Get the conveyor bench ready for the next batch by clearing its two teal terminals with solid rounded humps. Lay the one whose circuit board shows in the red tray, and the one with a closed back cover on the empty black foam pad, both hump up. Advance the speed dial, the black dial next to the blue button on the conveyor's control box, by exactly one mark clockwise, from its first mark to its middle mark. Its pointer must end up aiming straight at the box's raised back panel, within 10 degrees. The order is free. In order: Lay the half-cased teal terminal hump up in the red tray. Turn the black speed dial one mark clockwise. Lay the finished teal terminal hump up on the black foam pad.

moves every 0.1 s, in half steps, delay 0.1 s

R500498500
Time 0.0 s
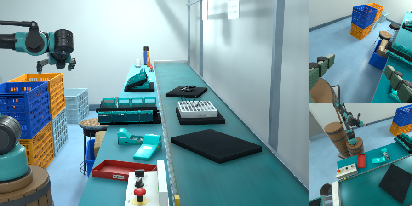C512 R390543653462551578589499545116

R500500500
R502504500498500498500
R508510501496498497500
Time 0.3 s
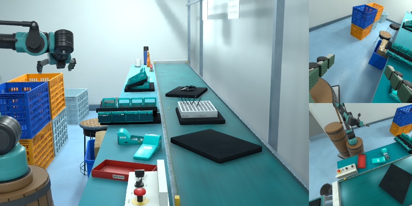C512 R390544653462551577589499545116

R514518502491496495500
R521528503489494493500
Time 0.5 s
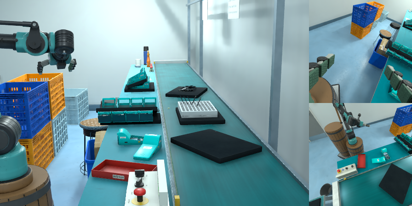C512 R391545653462553576589498546116

R527538505487492490500
R533544506482492486500
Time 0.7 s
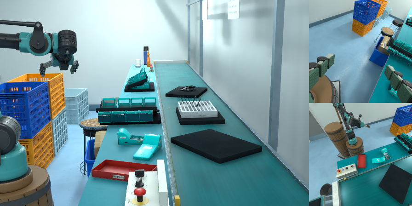C512 R394549653462557572588498548116

R539550507480490484500
R545558508478488483500
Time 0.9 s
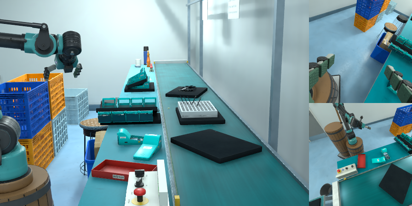C512 R398555654462564567586497551116

R552564512477486479500
R554568513475484475500
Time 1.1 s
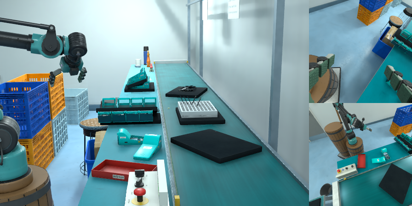C512 R403562655464572559583496556116

R559570517474482473500
R563572522474480471500
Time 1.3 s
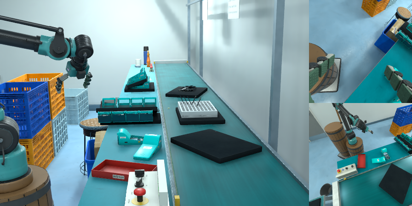C512 R409570657467580550578494562116

R568574528474478469500
R569572532474476467500
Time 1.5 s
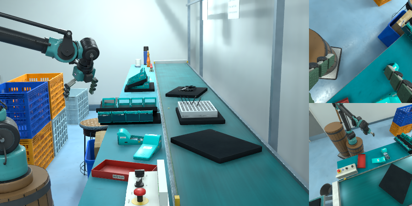C512 R417578660472588539572492569116

R569570538475474465500
R568566544477474463500
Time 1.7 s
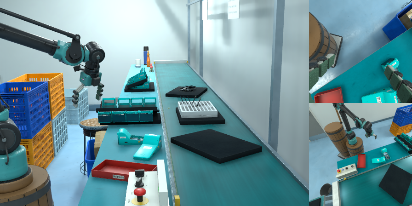C512 R425587664480594528563491577116

R567562548477474463500
R561558553479472462500
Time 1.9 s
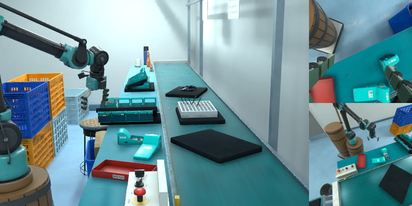C512 R432594669491598518554490584116

R556554557481472464500
R550548560482472466500
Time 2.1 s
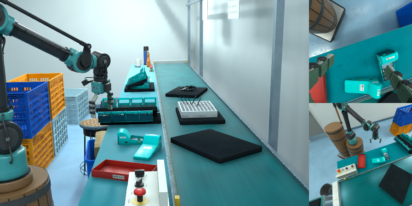C512 R439601675503599510543490590116

R544542563484472468500
R538536564486474468500
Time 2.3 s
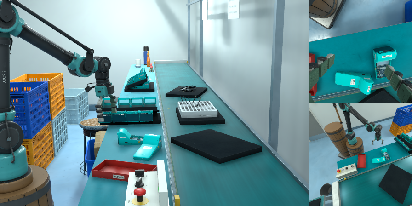C512 R445606682514599504531492595116

R530530561488476471500
R523526558491478475500
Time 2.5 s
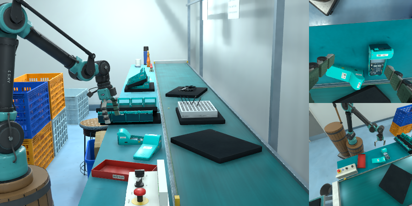C512 R449611689525597500521494598116

R519520552493480477500
R512516545494482481500
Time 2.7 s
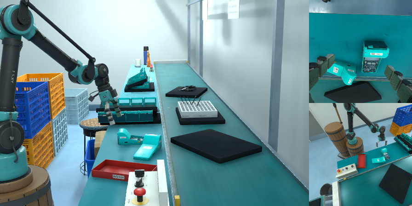C512 R451614695534594499512496599116

R507512537494486485500
R506508530496488486500
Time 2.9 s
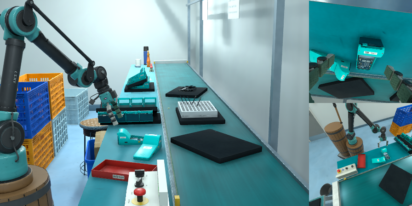C512 R452616700540592499506498600116

R503504520497492490500
R499500508
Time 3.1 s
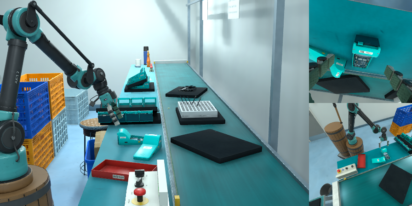C512 R453617703545589500502500600116

R500498502
hold
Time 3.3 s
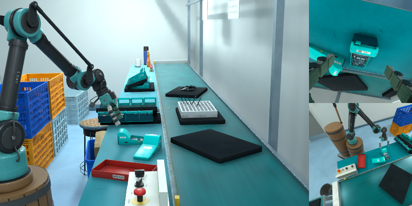C512 R453617704545589499501500600116

hold
hold
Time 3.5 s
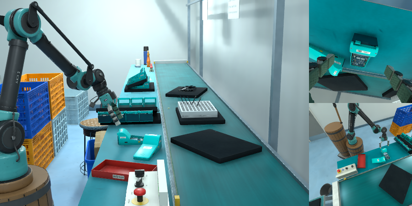C512 R453617704545589499501500600116

hold
hold
R498496498
hold
R498496498
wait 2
R508516499500498500500
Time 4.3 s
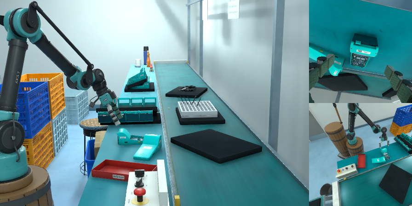C512 R453617704545589499501500600116

R518538502502498500488
R527556503
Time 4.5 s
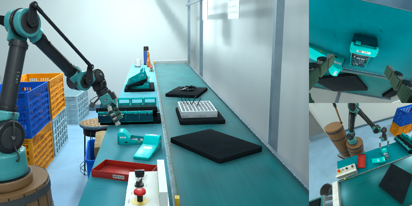C512 R454619704545589500500500600116

R531564502500500500483
R526554501
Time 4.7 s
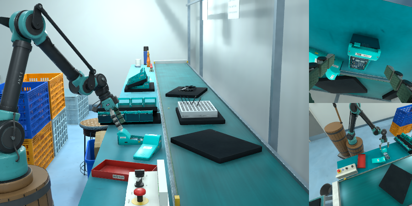C512 R458626704545589500500499600115

R520536497
R510516499
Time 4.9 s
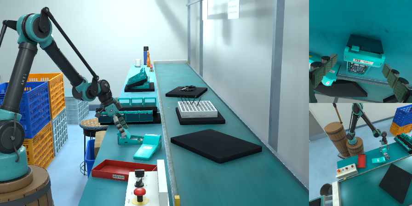C512 R461632704545589500500500600099

hold
hold
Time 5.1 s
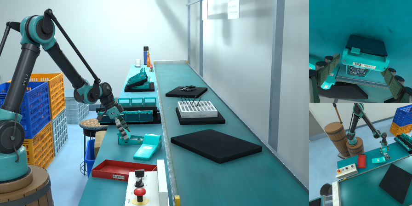C512 R461634704545589500500500600099

R498496498500500500466
hold
hold
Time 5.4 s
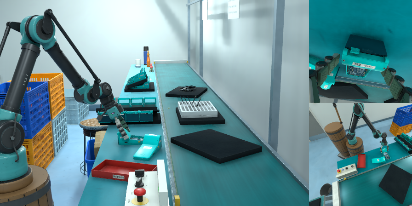C512 R461634704545589500500500600099

hold
hold
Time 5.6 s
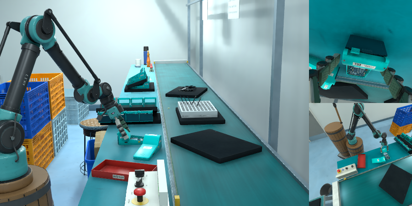C512 R461634704545589500500500600088

hold
hold
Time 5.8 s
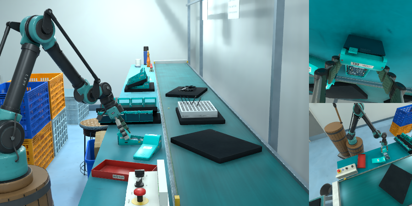C512 R461634704545589500500500600078

hold
hold
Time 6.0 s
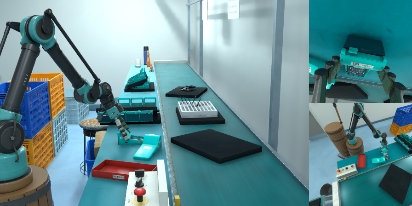C512 R461633704545589500500500600078

hold
R500478498
R500452498
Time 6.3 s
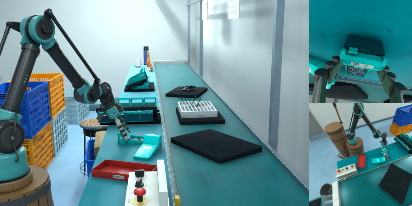C512 R461632704545589500500500600078

R498424496
R497404490
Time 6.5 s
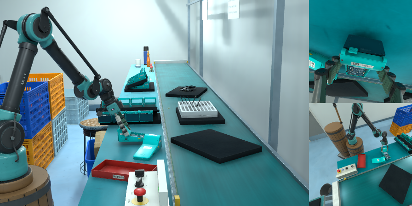C512 R461624704545590500501500600078

R496400472500502498500
R496406452502506498500
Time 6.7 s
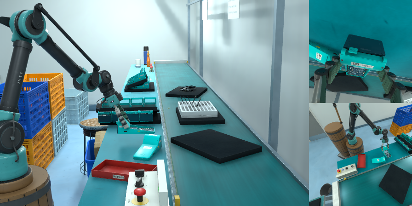C512 R461614701544590499501500600078

R495422430502508498500
R493438414500510498500
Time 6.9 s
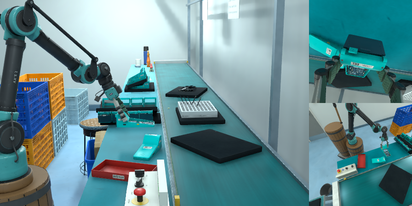C512 R461605694545590499504499600078

R492458402498510498500
R491472396498512498500
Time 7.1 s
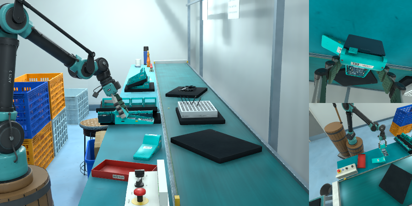C512 R460600684545589497508500600078

R491484394500512498500
R491494394500510498500
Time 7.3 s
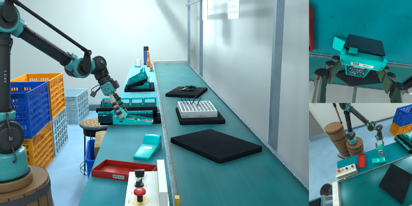C512 R459599672545589495512499599078

R490502392498510498500
R490506392498512498500
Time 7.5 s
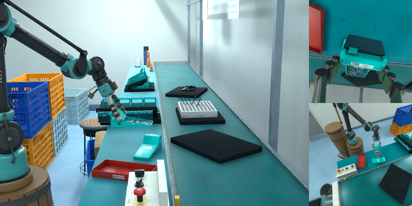C512 R458599660545589494516499599078

R491510394498512498500
R491516396498512498500
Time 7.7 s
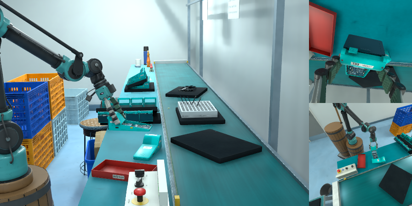C512 R457601649544589492520499598078

R491524396498512498500
R491530398498510500500
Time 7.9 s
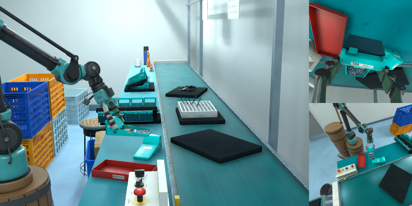C512 R457603637544589490524499597078

R492538402498510500500
R492544404498512498500
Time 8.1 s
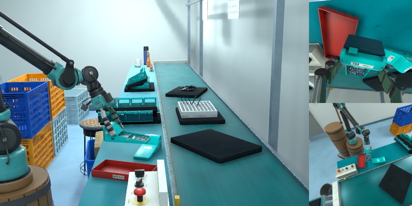C512 R456608626543589488527499596078

R491548410498512498500
R492550420498510500500
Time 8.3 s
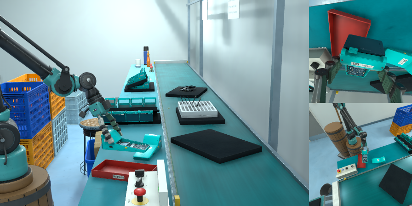C512 R455614616543589487531499595078

R494542438
R497528458
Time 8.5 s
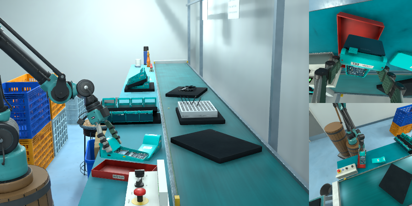C512 R454619609543589486533499594078

R497512478
hold
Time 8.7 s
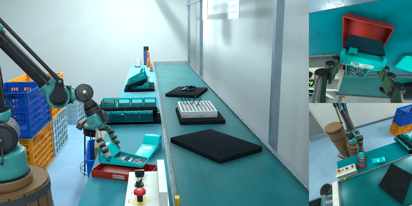C512 R454621606543589485533500594078

hold
hold
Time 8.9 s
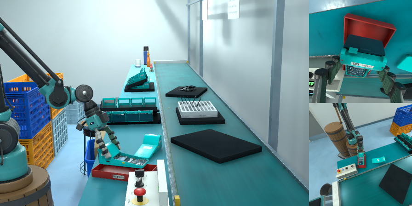C512 R454621606543589485534500594078

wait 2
R498498502
hold
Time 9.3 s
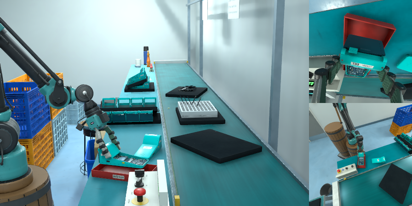C512 R454621607543589485534500594078

hold
hold
R498514500500502498500
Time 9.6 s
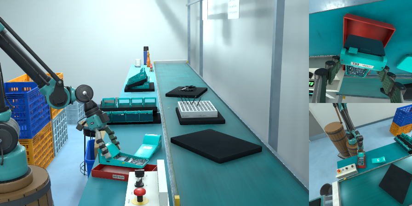C512 R454621607543589485534500594078

R498532500
R500538500
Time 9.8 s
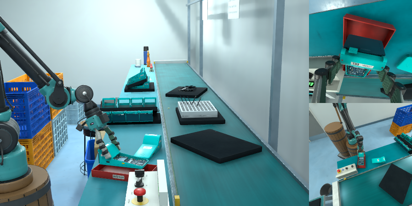C512 R454624607543589485534500594078

R498538500
R498530500
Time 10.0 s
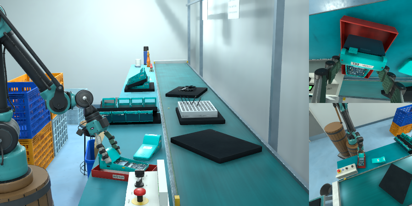C512 R454628607543589485534500594078

R498520500
R498508500
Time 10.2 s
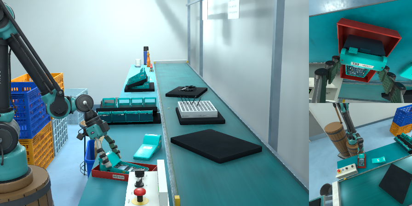C512 R454632607543589485534500594078

R498500498
hold
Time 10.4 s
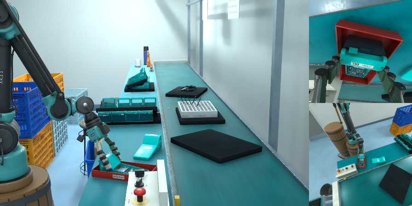C512 R454633607543589485534500594078

hold
R498498500498500500520
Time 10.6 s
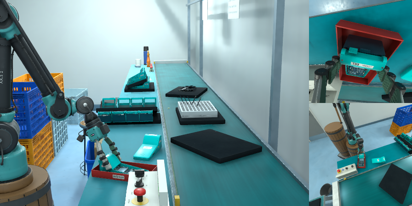C512 R454633606543589485534500594078

hold
hold
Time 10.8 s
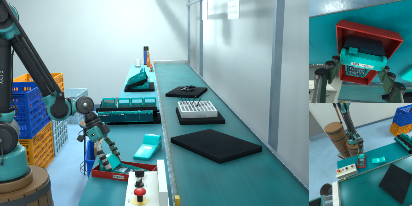C512 R454633607543589484534500594078

hold
hold
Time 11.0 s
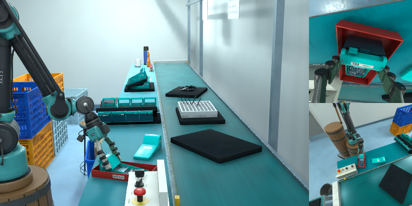C512 R454633607543589484534500594083

hold
hold
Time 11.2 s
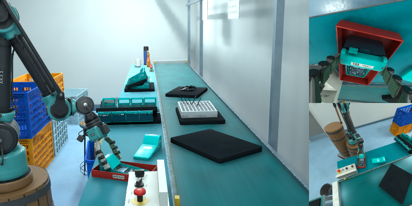C512 R454633607543589484534500594098

hold
R490476503
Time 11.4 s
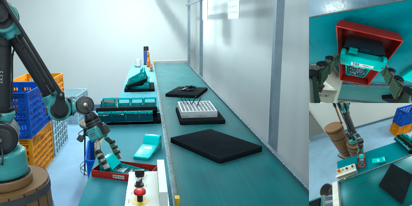C512 R454633607543589484534500594098

R482454502
R484440484500488498500
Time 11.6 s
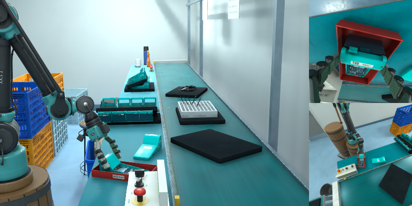C512 R453630607542589484534501594098

R495436462500476498496
R506446451502470498500
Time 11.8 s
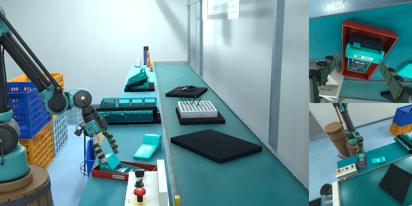C512 R452623604543589486528501596098

R516460448502464498488
R519468445500462498500
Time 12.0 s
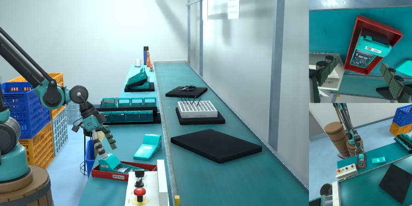C512 R453618599545589493516500599098

R521472445498462498480
R521476445498464498500
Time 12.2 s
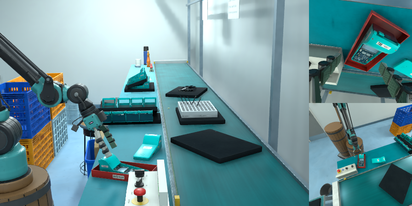C512 R455615593545589500501499600083

R523480443498464498492
R523482443500462498500
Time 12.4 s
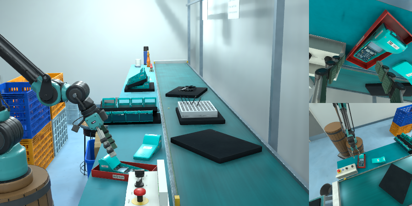C512 R458612587545589506487499599076

R525482444500462498489
R525484444498462498500
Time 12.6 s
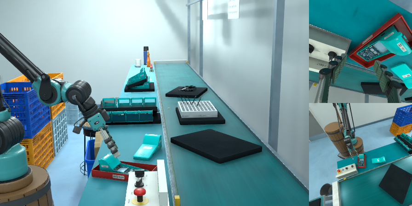C512 R461611581544589514473499596068

R525486444498462500488
R523488443498464500500
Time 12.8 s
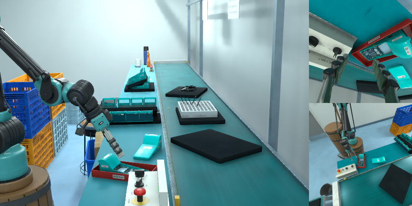C512 R464609574542588520459500591059

R523492443498464500488
R523494443500462500500
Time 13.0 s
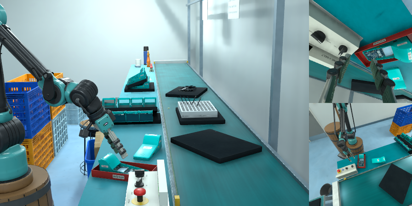C512 R466608568539588525446500584051

R525494442500462500488
R523496443500462500500
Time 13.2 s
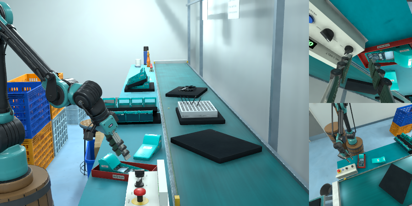C512 R469608562535588531434499575042

R523498443500462500490
R523502443498464500500
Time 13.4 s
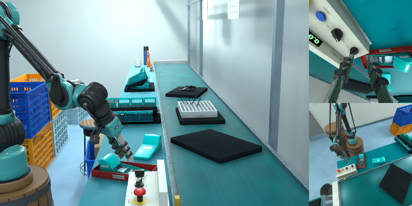C512 R472608555530588536424499565033

R523504443498464500496
R523506443500464500500
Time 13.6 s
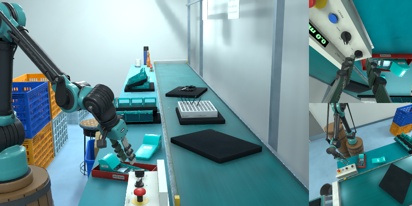C512 R475608549525588540416500554027

R523508443500466500500
R520510449500476500500
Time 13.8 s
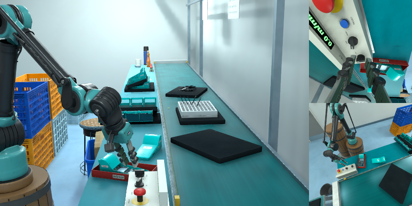C512 R477609542519588543409499542026

R517508458500486500500
R509502477
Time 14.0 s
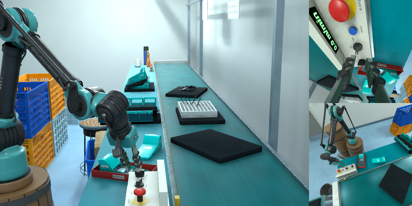C512 R480611537516588545406499534026

hold
hold
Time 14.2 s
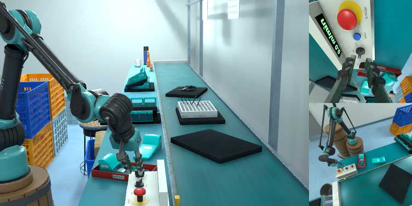C512 R481611535515588545405499533026

hold
hold
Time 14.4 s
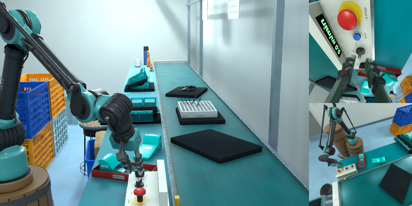C512 R481611535515588545406499533026

R503512512
R509526523498498498500
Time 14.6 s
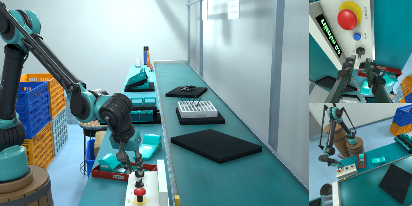C512 R481611535515588545406499533026

R514536529
R512540529
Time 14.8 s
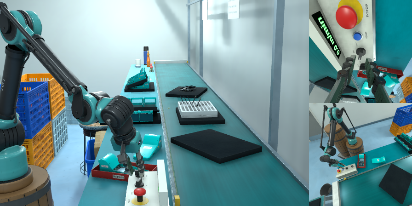C512 R482615538515588544405500532026

R507536523
R502524516
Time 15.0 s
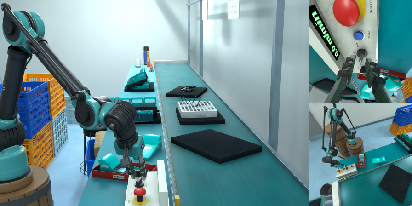C512 R484620541515588544405500532026

R501512508
hold
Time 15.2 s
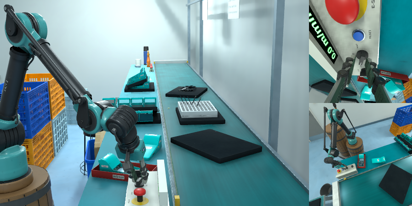C512 R484623542515588544405500532026

hold
R498498500500500500481
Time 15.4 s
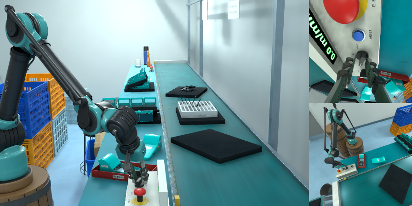C512 R484623543515588544405500532026

hold
hold
hold
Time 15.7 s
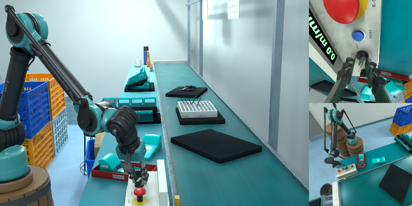C512 R484623543515588544405500532026

hold
hold
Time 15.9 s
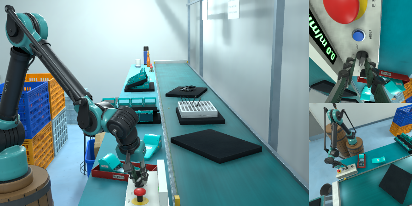C512 R484623543515588544405500532013

hold
hold
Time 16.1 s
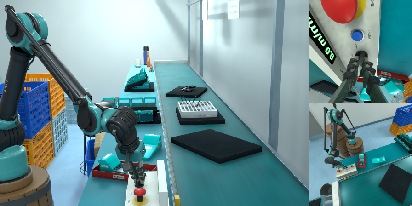C512 R484623543515588544405500532009

R502496500500500498497
R502496500500500498504
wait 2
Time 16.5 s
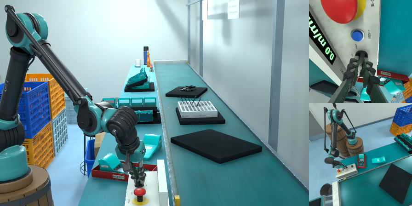C512 R484623543515588544405499532009

hold
hold
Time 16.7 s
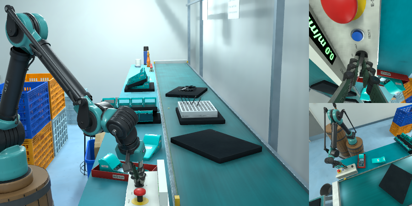C512 R484623543515588544405499532009

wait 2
R502496498500508498500
R502496500500518498500
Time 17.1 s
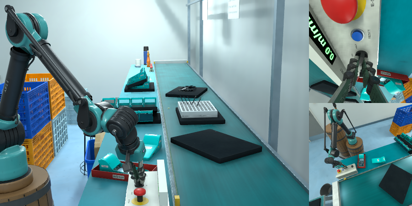C512 R484623543515588544405499533009

R502496500500528498500
R500496500500532498500
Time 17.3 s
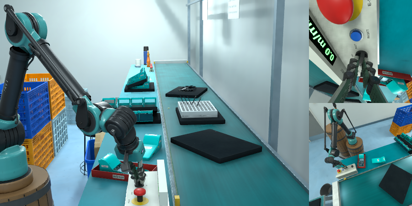C512 R484623543518588543408500540009

R500496500500534498500
R500496500500536498500
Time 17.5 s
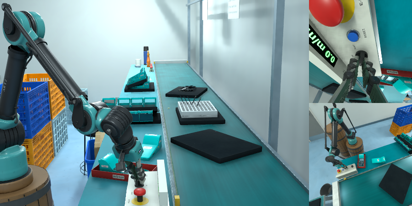C512 R484623543524588540414500551009

R500496502500536500500
R500496502500536500500
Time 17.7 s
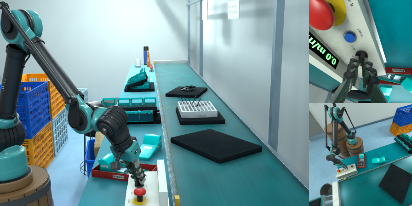C512 R484623543530588536422500563009

R500496502500536500500
R500496502500536500500
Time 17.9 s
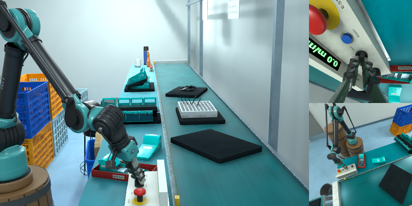C512 R484623543534588532431500573009

R500496502500534500500
R501496504500534500500
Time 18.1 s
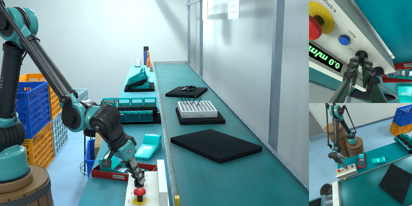C512 R484623543538588527442500581009

R501496504500536500500
R501496504500536500500
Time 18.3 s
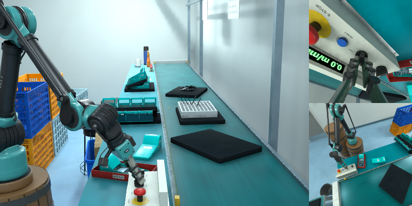C512 R484623543541589521453501588009

R501496504502534500500
R501496506502534500500
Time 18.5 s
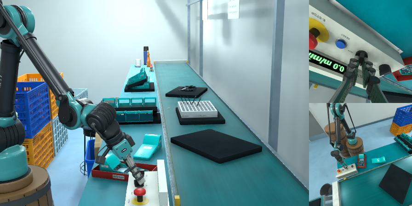C512 R484623543544589515465501594009

R501496506502534500500
R501496506502534500500
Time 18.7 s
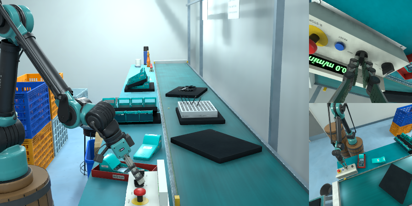C512 R484623543545589509478501598009

R501496506502528500500
R501496506502520498500
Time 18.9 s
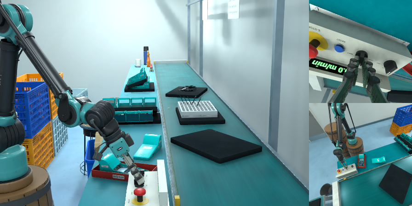C512 R484623543546589503491501600009

R501496506502510498500
hold
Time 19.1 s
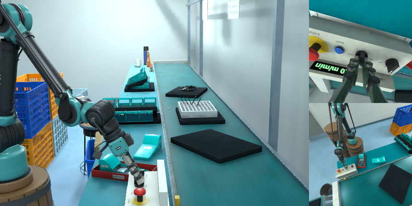C512 R484623543546589500497502600009

hold
R498498500500500500500
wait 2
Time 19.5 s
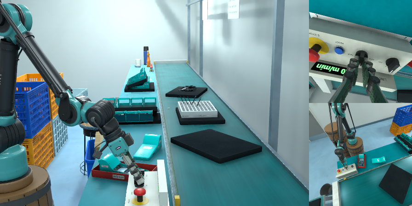C512 R484623543546589500498501600009

hold
R498498502500500500517
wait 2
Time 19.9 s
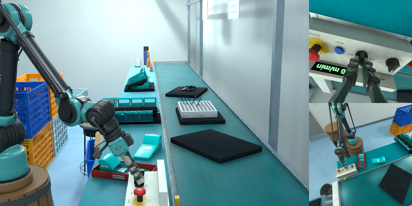C512 R484623543546589500498501600009

hold
hold
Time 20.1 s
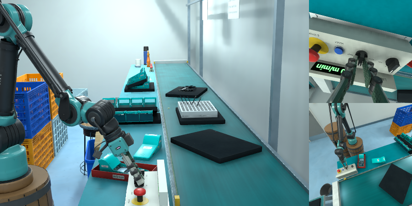C512 R484623543546589500498501600025

hold
hold
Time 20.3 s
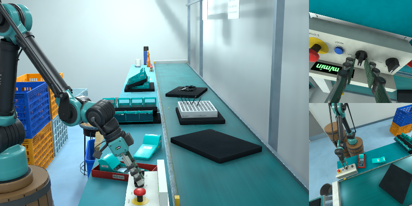C512 R484623543546589500498501600026

R498498500
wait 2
R489476505502500498500
R480456515
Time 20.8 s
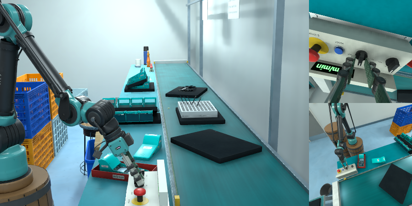C512 R483621543547588500498501600026

R477448543500494500500
R483454575500486500506
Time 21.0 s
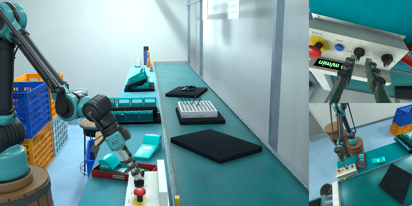C512 R481616548546589501496501600026

R490468596502478498500
R499484607502470498517
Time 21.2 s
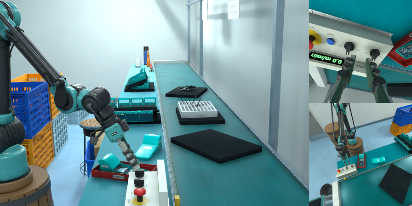C512 R479612558546588505488501599026

R506496612502466498500
R508502614502464498529
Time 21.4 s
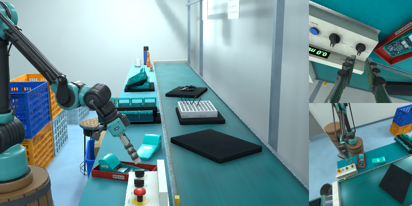C512 R480612570546588511476501597033

R510504612502464498500
R510504612502464500521
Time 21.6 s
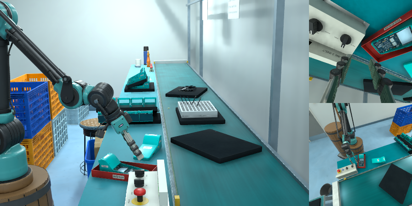C512 R481613582545588517463501593055

R510506614504464499500
R510506614504464499517
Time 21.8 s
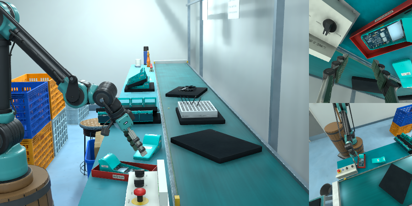C512 R482613594542588523451501587066

R512506611504464499500
R510506612504464499518
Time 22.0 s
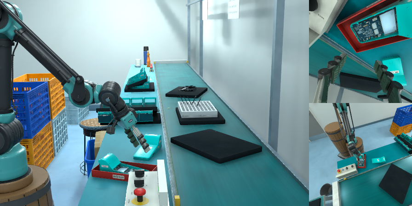C512 R484614607538588529440500580078

R510508612504464498500
R510506612504466498518
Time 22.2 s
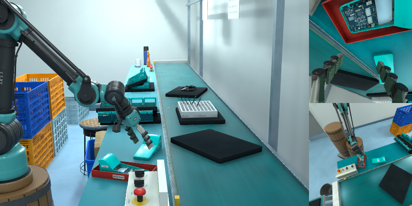C512 R485615619535587534430500571090

R510506612502466500500
R510506612502464500515
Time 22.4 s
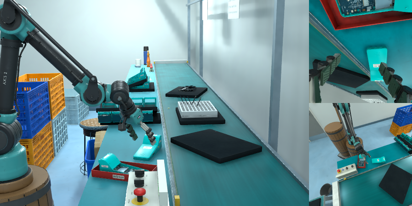C512 R486616631530587538422500562101

R512506613504464499500
R512506611504466499506
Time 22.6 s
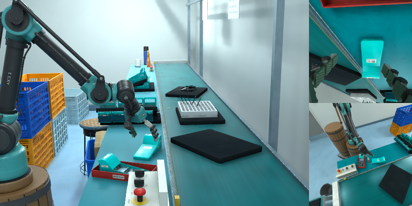C512 R487617643525587542414500551110

R510506608504468499500
R509506602504472501500
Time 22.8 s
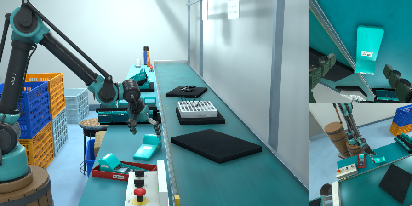C512 R489618655520587546409500540112

R506504582502482500500
R505502558502492500500
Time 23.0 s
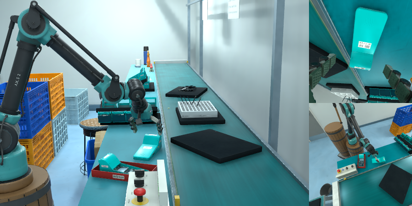C512 R490619664516587547406499534112

R502500530
hold
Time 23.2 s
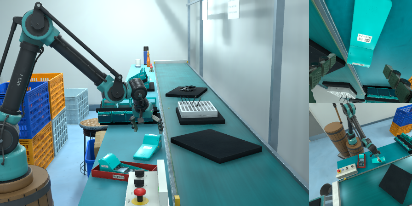C512 R490619668515587548405499533112

hold
hold
R503512510
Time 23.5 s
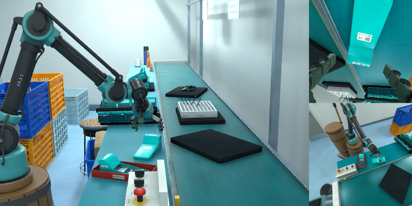C512 R490619668515586548405499533112

R509530521500498498491
R512544529
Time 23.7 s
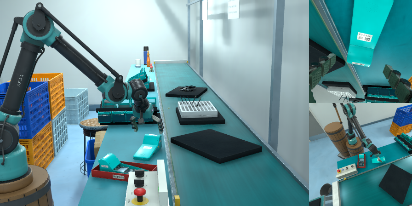C512 R491622670516586548405499532112

R510550529500498498487
R507542523
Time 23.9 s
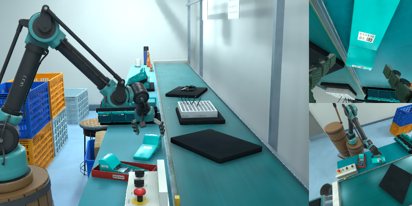C512 R492627673516586548405500532110

R504530518
R501514510
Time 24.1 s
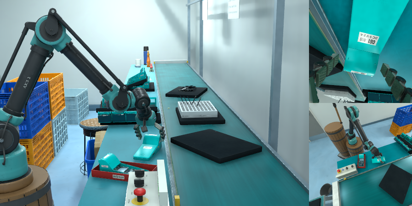C512 R493632675516586548405500531099

hold
hold
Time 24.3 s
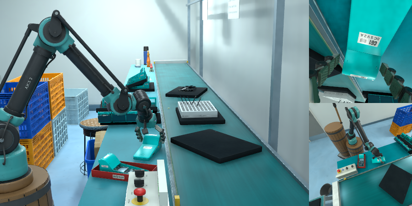C512 R494633676516586548405500531099

R498496500500500500466
hold
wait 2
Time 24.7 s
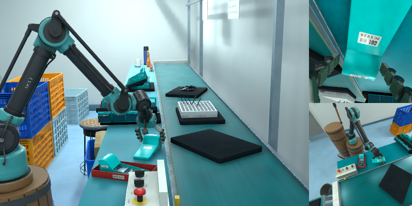C512 R493633676516586548405500531099

hold
hold
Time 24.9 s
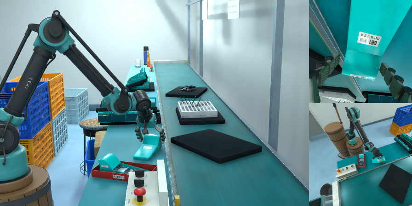C512 R493633676516586548405500531090

hold
hold
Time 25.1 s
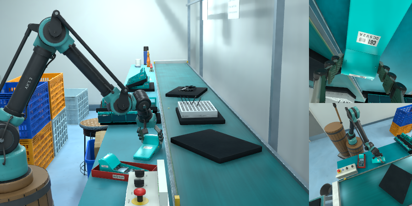C512 R493633676516586548405500531078

hold
hold
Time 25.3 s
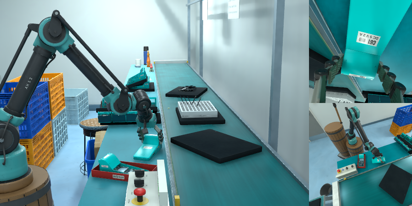C512 R493633676516586548405500531078

R500476500
R506454499500502500500
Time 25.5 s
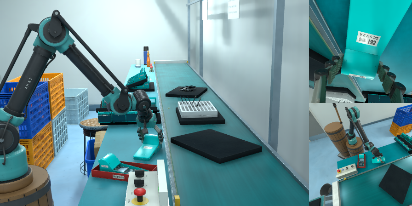C512 R494632676516586548405500531078

R533440504498506500500
R564438510500512500500
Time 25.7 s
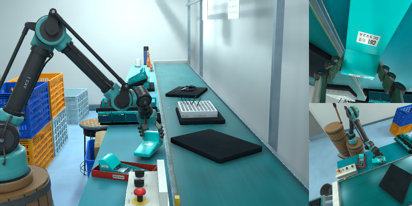C512 R497625676516586547406500533078

R586452513500518500500
R599470514500522498500
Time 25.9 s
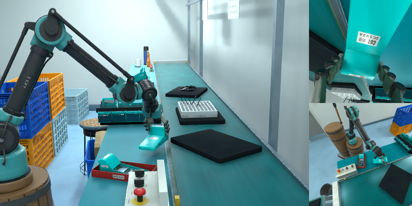C512 R506620678519587546408499539078

R605484517500524498500
R605490517500526498500
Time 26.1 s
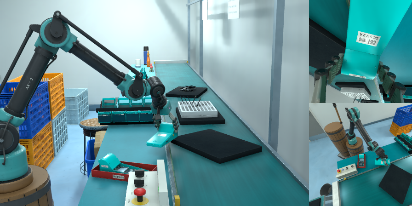C512 R518619680523587544412499547078

R605494515500526498500
R605494515500524498500
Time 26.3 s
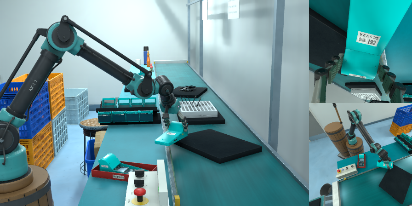C512 R530619681527587542417500555078

R605496517500524498500
R605496517500526498500
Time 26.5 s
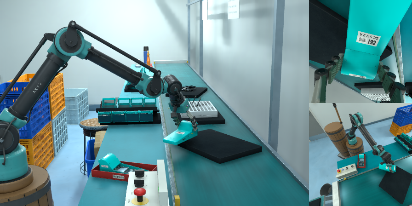C512 R542619683531587539422500562078

R605496517500526498500
R605496515500524498500
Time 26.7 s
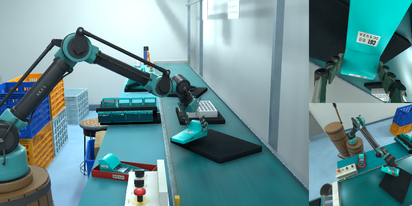C512 R554619685534587536428500570078

R601496515500524498500
R595498514500522498500
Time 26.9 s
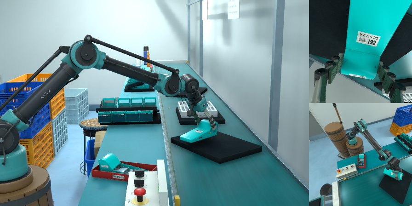C512 R565619686537587532435500576078

R574496513500514498500
R552496510500508498500
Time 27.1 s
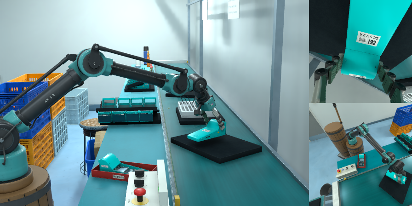C512 R574619688539587530439500579078

R525496505
hold
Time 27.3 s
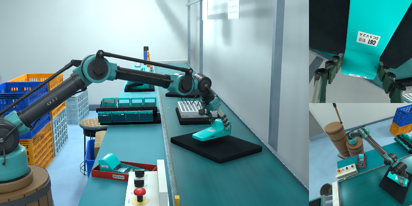C512 R578619688540587529441500580078

hold
hold
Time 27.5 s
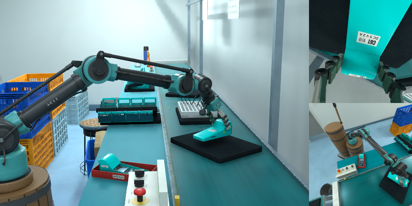C512 R578619688540587529441500580078

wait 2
R498492500
hold
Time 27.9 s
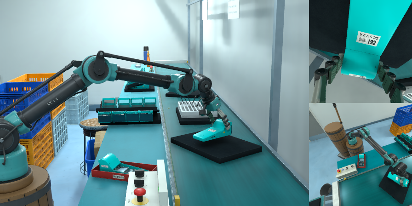C512 R578619688540587529441500580078

R496492501
hold
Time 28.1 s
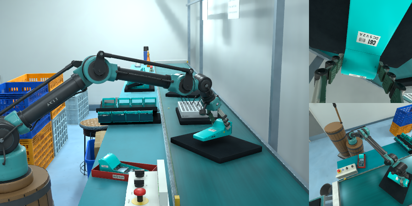C512 R578619689540587529441500580078

hold
hold
R500506500
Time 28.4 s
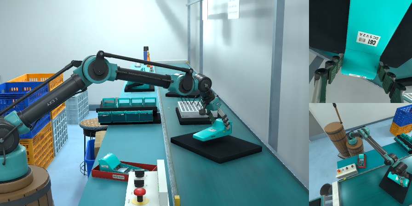C512 R578619689540587529441500580078

R504520501
R506524503500498500500
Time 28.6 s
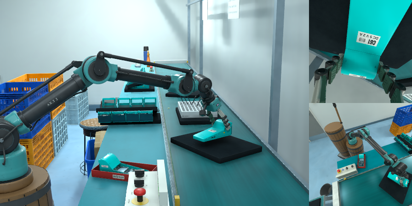C512 R578622689540587529441500580078

R504520503
R502516502
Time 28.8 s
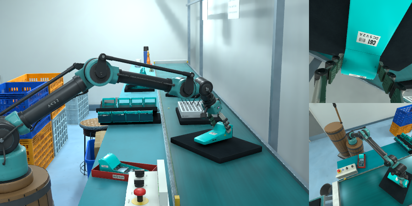C512 R579625689540587530440500580078

R502512502
R500504502
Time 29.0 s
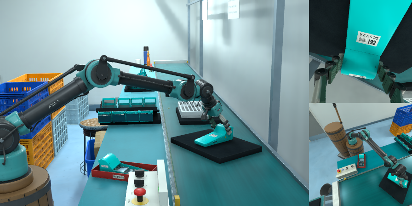C512 R580627689540587530440500580078

hold
hold
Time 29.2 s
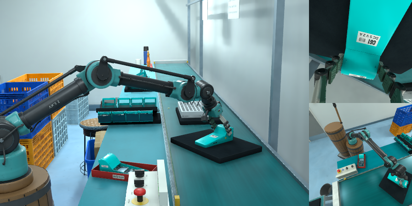C512 R580627690540587530440500580078

R498498500500500500520
hold
hold
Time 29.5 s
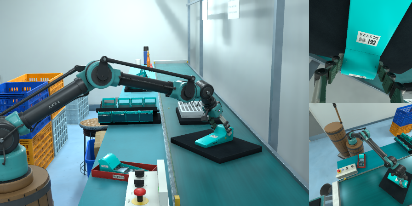C512 R580627690540587530440500580078

hold
hold
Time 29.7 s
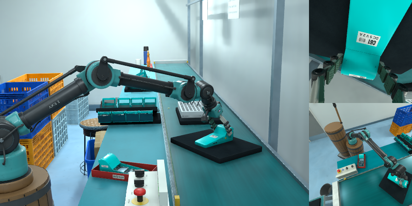C512 R580627690540587530440500580094

hold
R492484497
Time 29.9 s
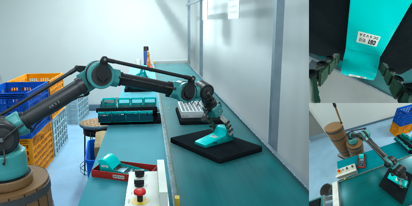C512 R580627690540587530440500580098

R485466490
R471446481500500500510
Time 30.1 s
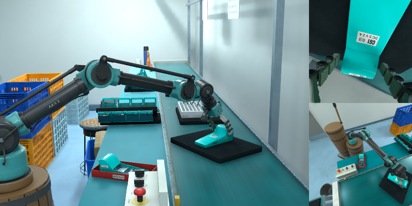C512 R579624689540587530440500580098

R458428473
R445418467500500500518
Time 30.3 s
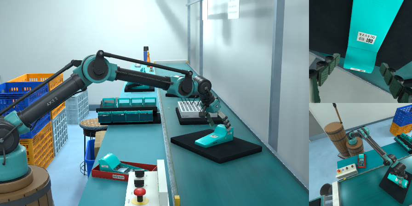C512 R574617686540587530440500580098

R437418464
R431424464
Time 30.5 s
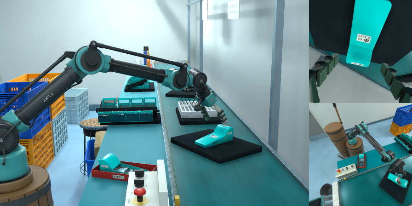C512 R568608682540587530440500580110

R427432465
R433446468
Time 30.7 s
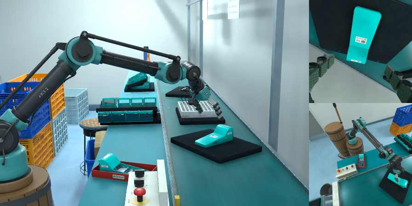C512 R560601678540587530440500580116

R449460476
R468474486
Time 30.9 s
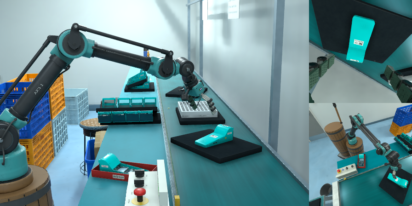C512 R554597675540586530440500580116

hold
hold
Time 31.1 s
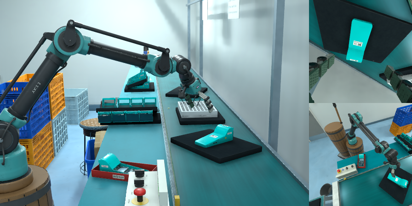C512 R553596674540587530440500580116

hold
hold
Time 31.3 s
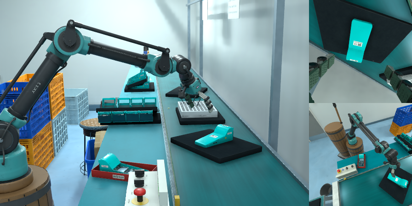C512 R553596674540587530440500580116

hold
hold
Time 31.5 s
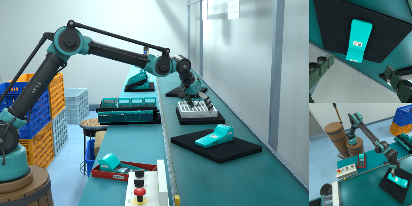C512 R553596674540587530440500580116

hold
hold
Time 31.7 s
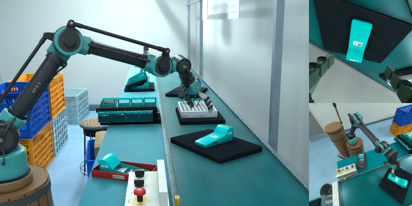C512 R553596675540587530440500580116

hold
hold
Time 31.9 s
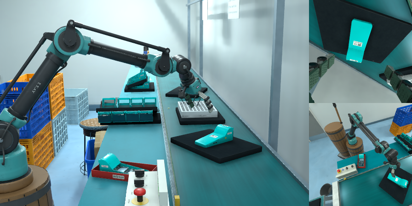C512 R553596675540587530440500580116

done
